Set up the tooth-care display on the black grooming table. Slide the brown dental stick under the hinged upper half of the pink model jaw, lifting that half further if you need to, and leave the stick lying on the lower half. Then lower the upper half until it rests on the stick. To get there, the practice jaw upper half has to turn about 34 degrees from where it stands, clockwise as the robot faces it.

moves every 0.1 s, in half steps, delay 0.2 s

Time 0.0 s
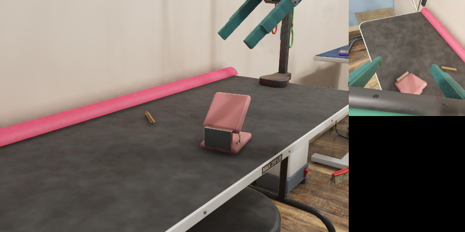C518 R533523450430570483474497596128e673506447

hold
R488506510500506500500
R472518524499516502500
R457528534498528504500
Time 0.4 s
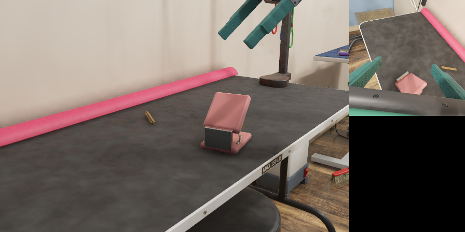C518 R533523451430570484475497597128e673506447

R449530541500534504500
R447526545500538504500
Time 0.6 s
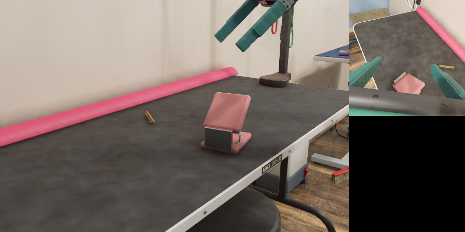C518 R528526454428569491485497599128e670508447

R449524546499538502500
R455522544499540502500
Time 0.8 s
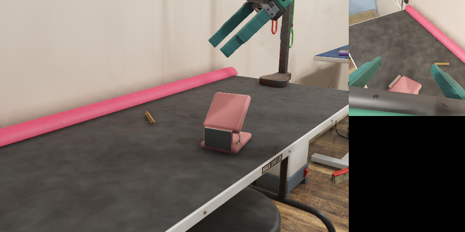C518 R522530459426568500498497600128e667510448

R455522542500540500500
R456522540500540500500
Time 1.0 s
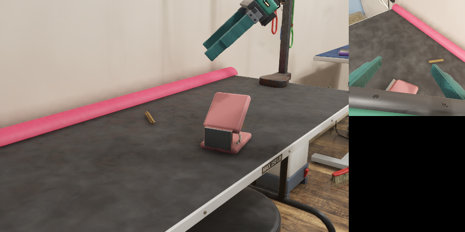C518 R517532464427568510512498599128e662512449

R459524540500538500500
R462528539501538498500
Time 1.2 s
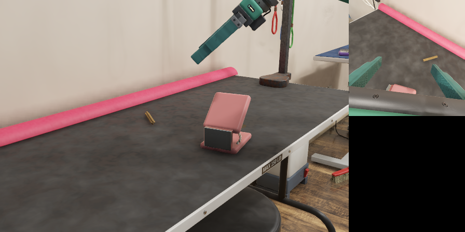C518 R513534468429568521527498596128e656514450

R462530539499540497460
R460534538499540497460
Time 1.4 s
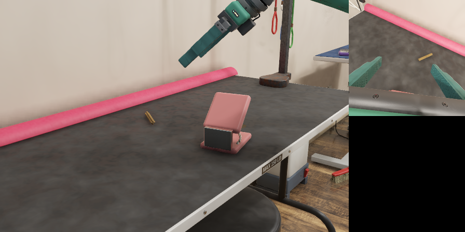C518 R509537472433568530540498592128e649516451

R462536539499538497460
R465540538499538497460
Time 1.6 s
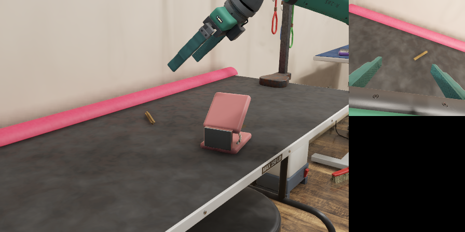C518 R505540476437569537550499587111e645518451

R465544538500538500462
R465548538500538500500
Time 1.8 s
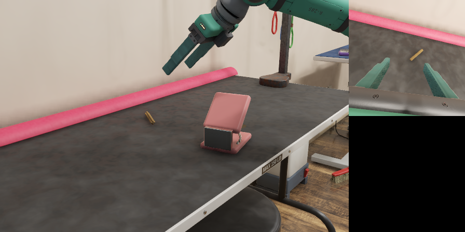C518 R500545481446570546564499577058e633521451

R465552538502540501500
R465554538504540502500e424506490
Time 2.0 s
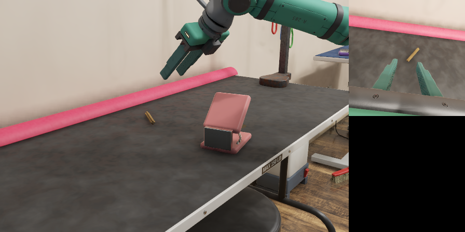C518 R496550485452570553574499567050e624523449

R465556538505538503500e426480500
R465558541505538503500e423466505
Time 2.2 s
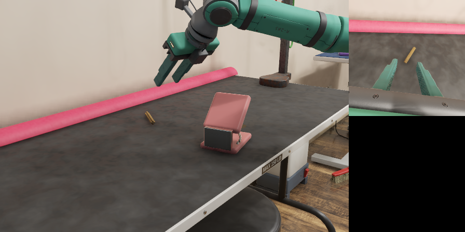C518 R492556489460569560583499555050e616524448

R465562541505538503500e418466498
R473556538507532504500e425474493
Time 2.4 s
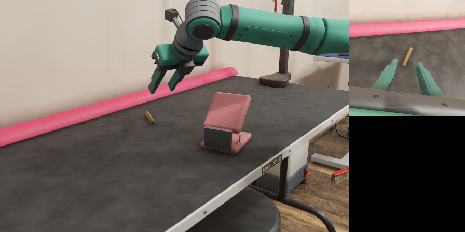C518 R489563493469568566590499543050e608521449

R483546529505524503500e441480492
R493530519504516502500e463488494
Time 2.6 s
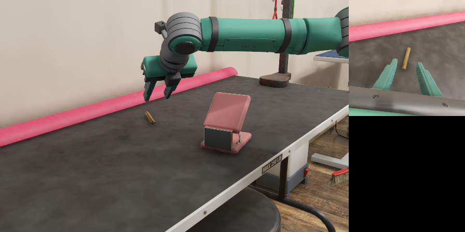C518 R486569497477566572595500531050e599518448

hold
hold
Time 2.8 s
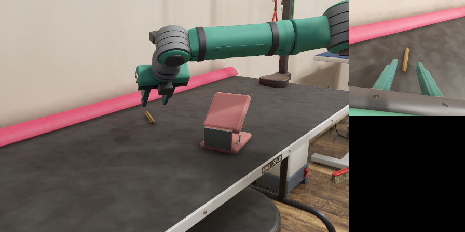C518 R485573500481564574597500525050e595517447

hold
R499504502
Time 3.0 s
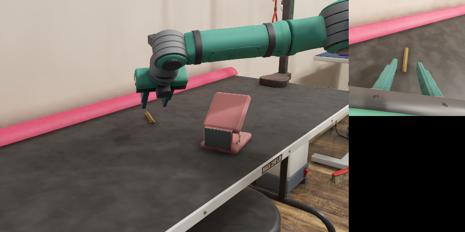C518 R485573500481564574597500524050e594516447

R495518509e494490503
R493534519e487478504
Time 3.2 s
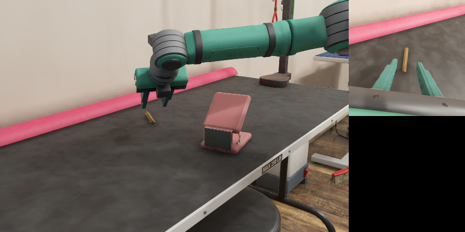C518 R485573500481564574597500525050e594517447

R490546524e479472505
R492550523e476472503
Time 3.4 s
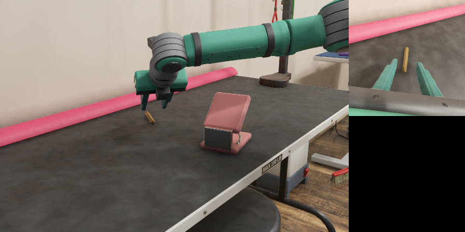C518 R484576502481564574597500525050e593514447

R495540518e481480501
R497526510e488488501
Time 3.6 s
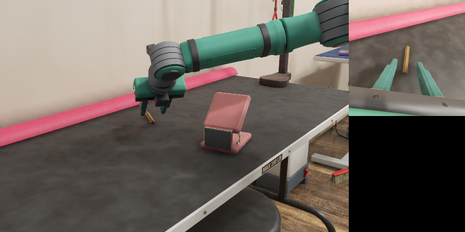C518 R483582505481564575597500524050e590511447

R500514504
hold
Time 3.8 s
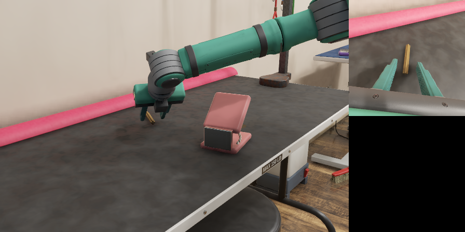C518 R483585506481564574597500525050e588510447

hold
R498500499500498500460
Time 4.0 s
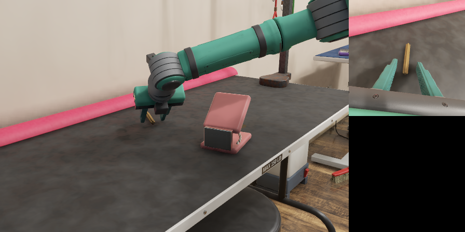C518 R483586506481564574597500524050e588510447

R498500499500498500460
R500500500500500500474
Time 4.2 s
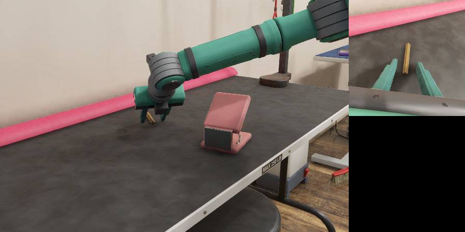C518 R483586506481564574597500525033e588510447

hold
hold
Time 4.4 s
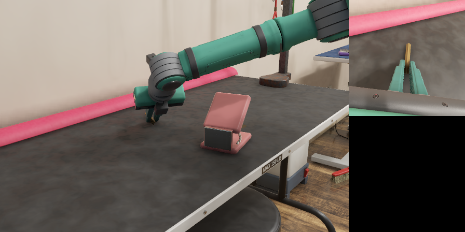C518 R482586506481564574597500525012e588510447

hold
R500482500e502474510
R503460499498498499500e504446522
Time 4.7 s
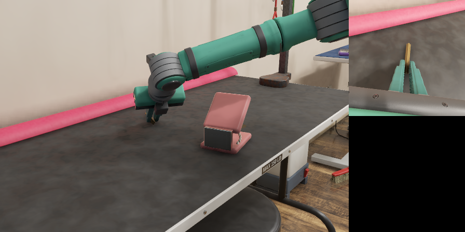C518 R483586506481564574597500525012e588510447

R512434499496492498500e520414535
R524418497494488499500e546410542
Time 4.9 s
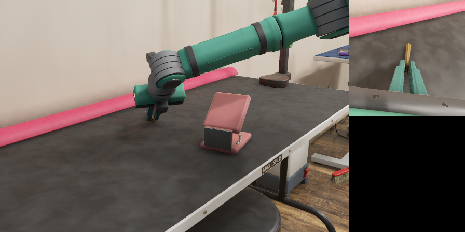C518 R483582506480564574597500526012e588505449

R545412496492486498500e574420543
R560416493491484495500
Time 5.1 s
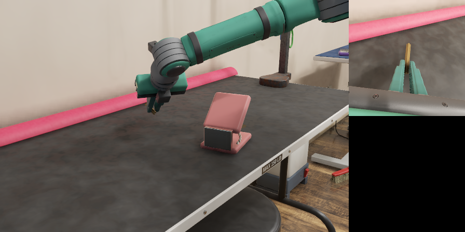C518 R485573506477565572595500530012e593495454

R573424490493482496500
R582432489493482496500
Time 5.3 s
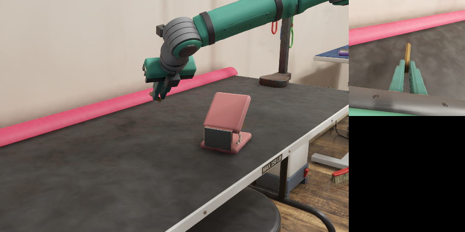C518 R491564505474568569593500536012e603487458

R586434491493482496500
R583434491495480497500e614436510
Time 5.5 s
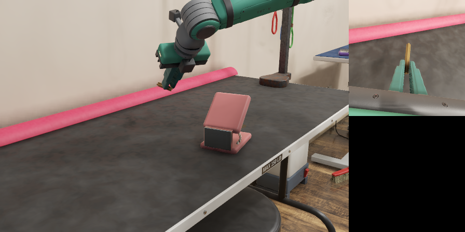C518 R500557503470569565591500542012e615482461

R585434488495480497500e614434503
R584434481495480497500e615442495
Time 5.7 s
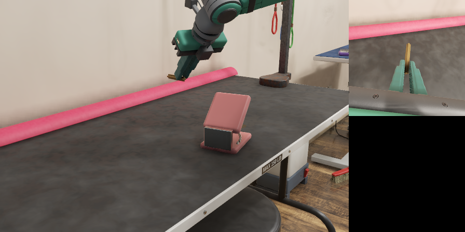C518 R509550502466571562588500548012e627475462

R582434473496480498500e616458486
R578436464498478499500e612458479
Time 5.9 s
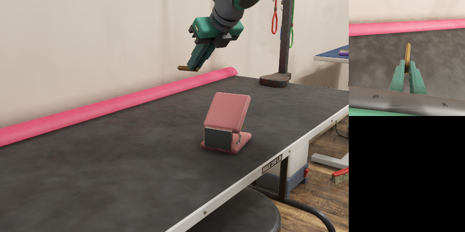C518 R518543500462572558584500555012e639469462

R573442450498478499500e606454474
R573450439500480500500e601456467
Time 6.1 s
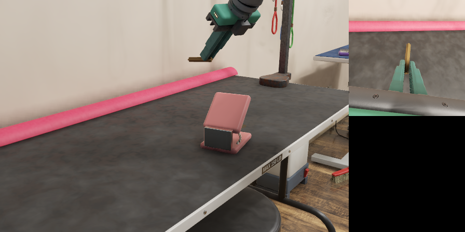C518 R527536497458573555579500561012e651464460

R573468430501480503500e601472462
R573494430501480503500e600492460
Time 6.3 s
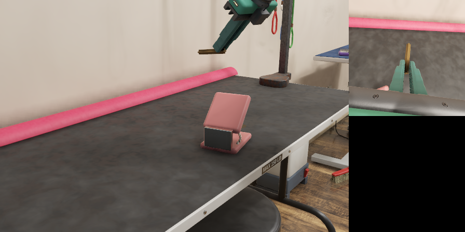C518 R535531490454573551575500567012e662460456

R565530439503482504500e590526461
R554564452503482504500e579558465
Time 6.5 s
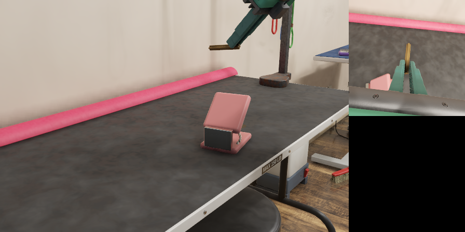C518 R541529484451572549571500571012e668458454

R538588466502482505500e563580470
R525598477503484506500e549590471
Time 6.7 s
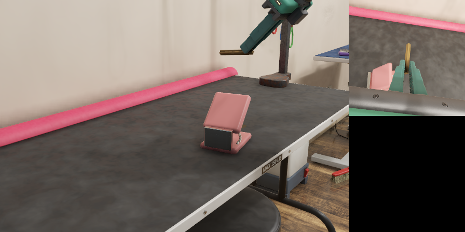C518 R549536477446571546565500576012e681464448

R519604485504484505500e540592471
R519604494504484505500e537592467
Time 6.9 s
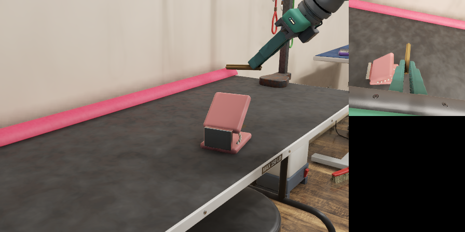C518 R551544475443569544561500579012e685469447

R521600502503486506500e539606455
R521590507502488505500e538614443
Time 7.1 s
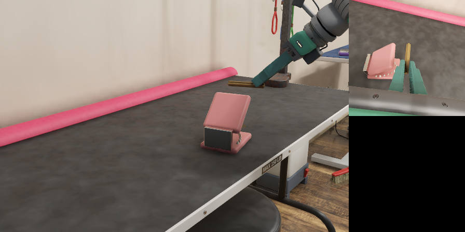C518 R554558474438567541555500584012e691484442

R519568512503492504500e529594449
R514544512501494503500e517560464
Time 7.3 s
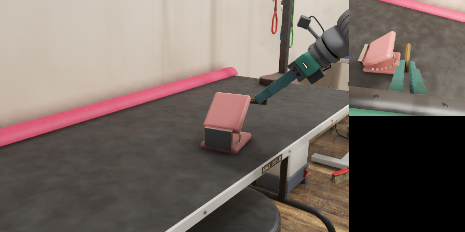C518 R555566474435566539552500586012e693490439

R508522506e507528481
R503506504500500500500e502508496
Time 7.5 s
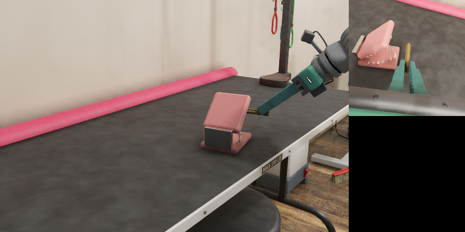C518 R557573475433564538549500587012e697501433

hold
hold
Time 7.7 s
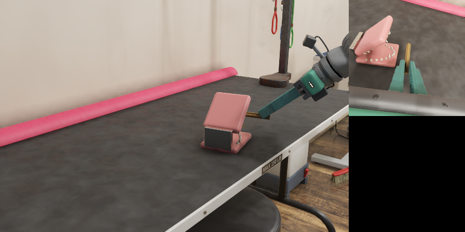C518 R558575476433564537549500587012e698505431

hold
R487502486e494532490
R473504470e487562482
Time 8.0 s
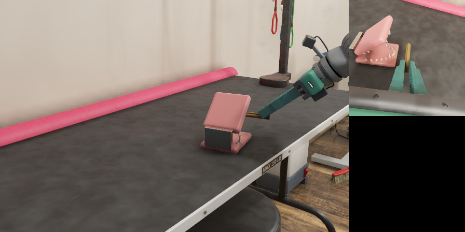C518 R558574476433564537549500587012e698505431

R461508457
R455510452
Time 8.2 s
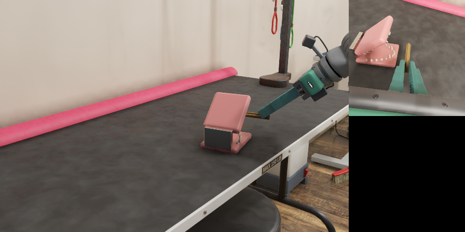C518 R556575474433564537548500587012e696511429

R455510452
R462514460
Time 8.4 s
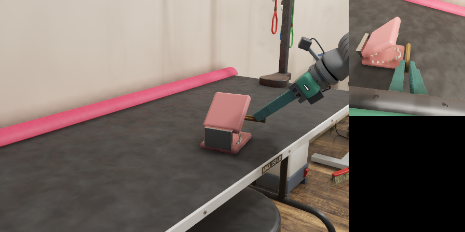C518 R552576469433564537549500587012e693518428

R470516471e474534498
R477518479e480524499
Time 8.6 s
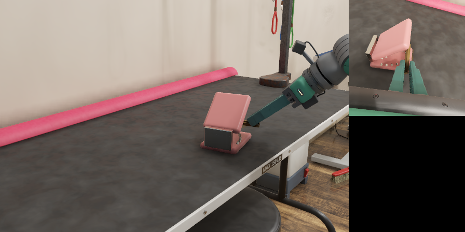C518 R547577464433564537549500587012e690523427

R485518490
R492516498
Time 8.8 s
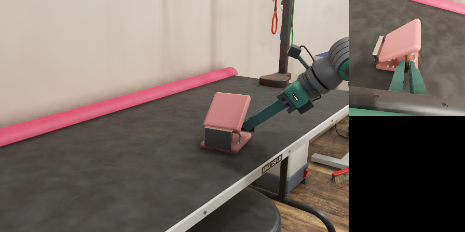C518 R544579461433564537549500587012e687526427

hold
R498502499500500500514
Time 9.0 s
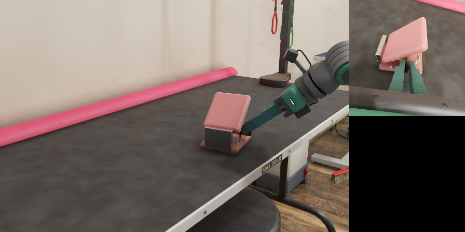C518 R543581461433564537549500587012e686528427

R500500500
hold
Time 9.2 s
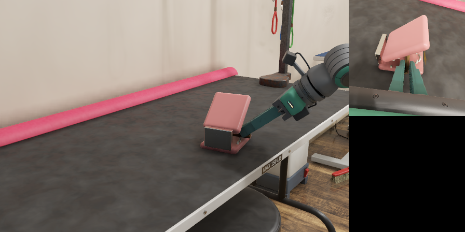C518 R542582461433564537549500587012e686528427

hold
hold
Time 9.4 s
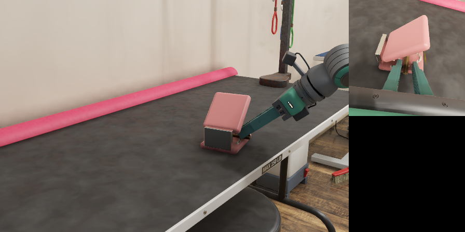C518 R542582460433564537549500587026e686528427

hold
R515492492e514508482
R528484485e527514465
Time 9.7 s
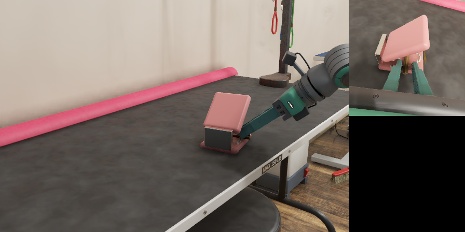C518 R542582461433564537549500587026e686528427

R533474481e532502469
R530466482499500497500e528482490
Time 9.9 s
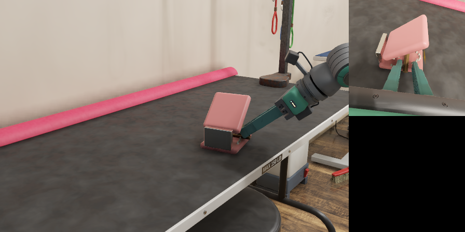C518 R545580459433564537549500587026e689529423

R521444486498500495500
R507424490
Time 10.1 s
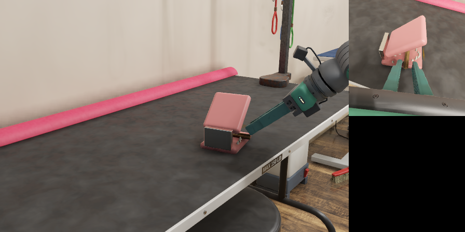C518 R549576457433565537549500587026e693528421

R498414495497498496500
R493416496496500495500e484438553
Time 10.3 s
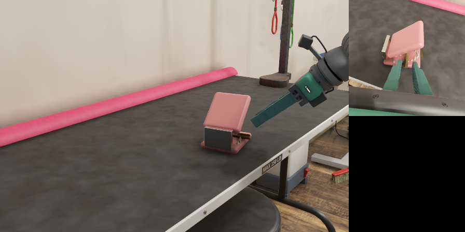C518 R550568456435566537549500587026e693523424

R478434500497500496500
R461458505
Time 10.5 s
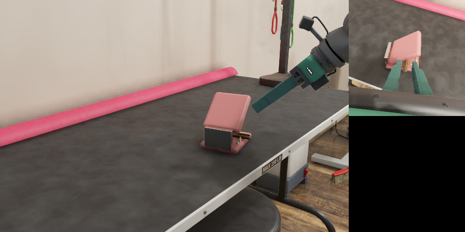C518 R550561456435567536548500588026e693521426

R449484512
R447502515500500500500
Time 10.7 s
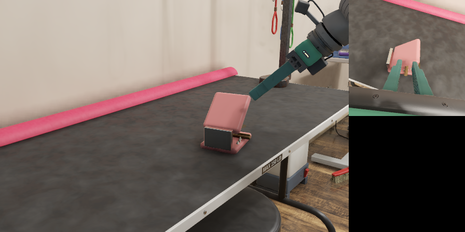C518 R545554456436568535548500588026e687514435

R465518520
R489526526
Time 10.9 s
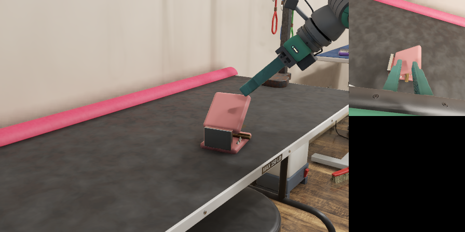C518 R540554457436569535548500588026e681515438

R503530524e508506493
R510530521
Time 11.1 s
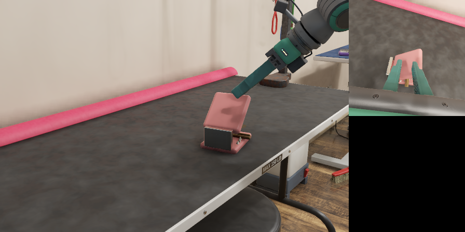C518 R538557460436569535548500588026e680516438

R510530516
R509530514
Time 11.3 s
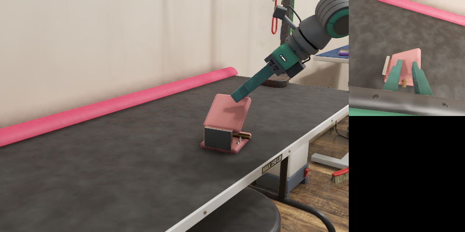C518 R539560462436568535548500588026e681517437

R506530510
R506530510
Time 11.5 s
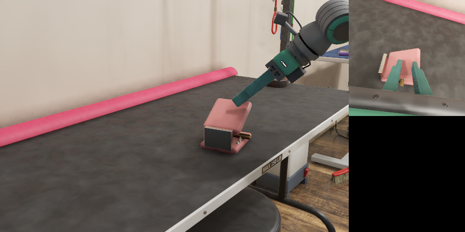C518 R540563464436568535548500588026e682518436

R505526507
R502520505
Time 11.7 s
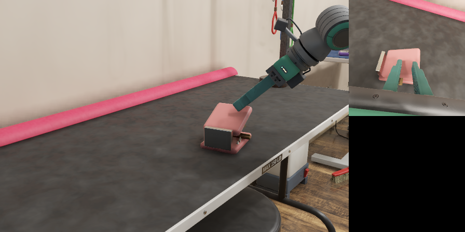C518 R540567465436568535548500588026e683520435

R501518503
R501514503
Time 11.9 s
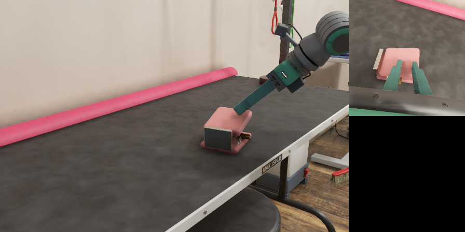C518 R541569465436568535548500588026e683521434

R500510500
R500508500
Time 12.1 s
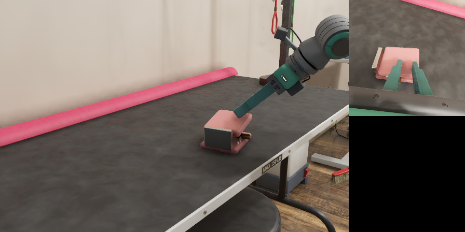C518 R541570466436568535548500588026e683521434

hold
hold
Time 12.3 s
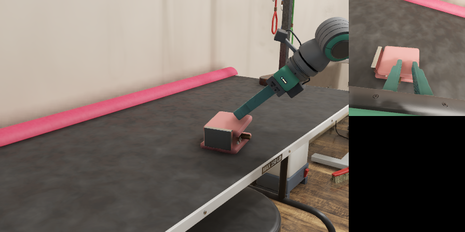C518 R541572466436568535548500588026e683522433

hold
R506482497e509484505
R515464492502500501500e519474503
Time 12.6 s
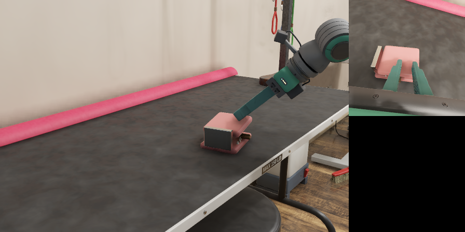C518 R541572466436568535548500588026e683522433

R532450483501500503500
R544446476502500505540
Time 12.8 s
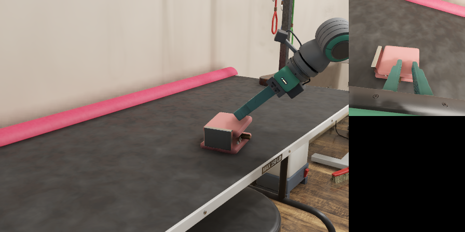C518 R541570465436568535548500588026e684521433

R553448471503500506540
R557456469503500504540
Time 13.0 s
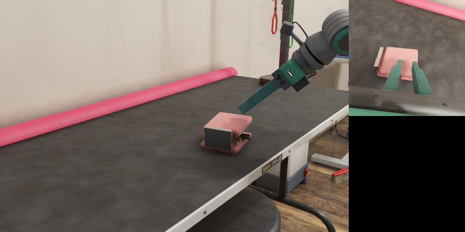C518 R546564463435567536548500588030e690517431

R548466473501500503540
R535476480499500502540e537474476
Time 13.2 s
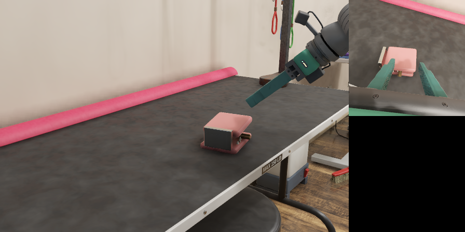C518 R552558460434565537549500587080e697515426

R517488489500500500521
hold
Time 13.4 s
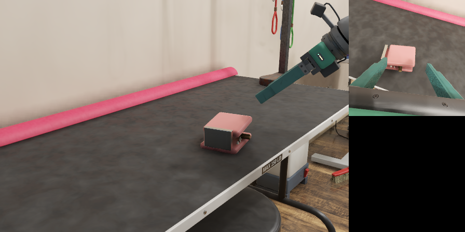C518 R557555457433564537549500587120e702513423

hold
R499500502
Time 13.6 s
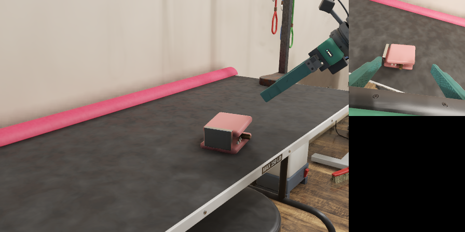C518 R558554456433564537549500587128e702512422

hold
hold
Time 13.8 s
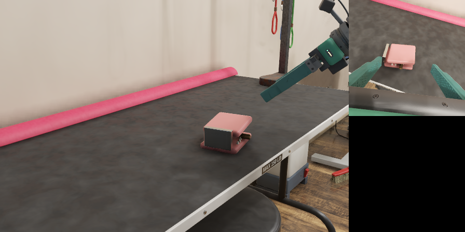C518 R558554456433564537549500587128e702512423

R500500500
hold
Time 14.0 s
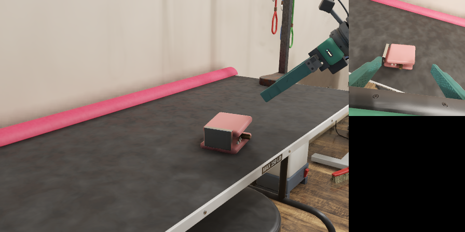C518 R558554456433564537549500587128e702512423

hold
hold
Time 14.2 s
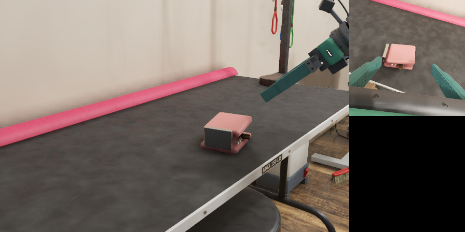C518 R558554456433564537549500587128e702512423

hold
hold
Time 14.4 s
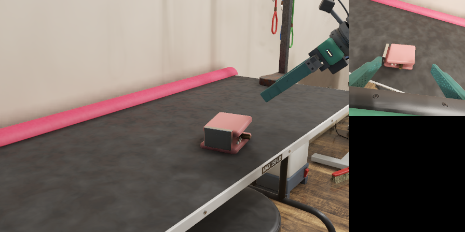C518 R558554456433564537549500587128e702512423

hold
hold
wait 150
done
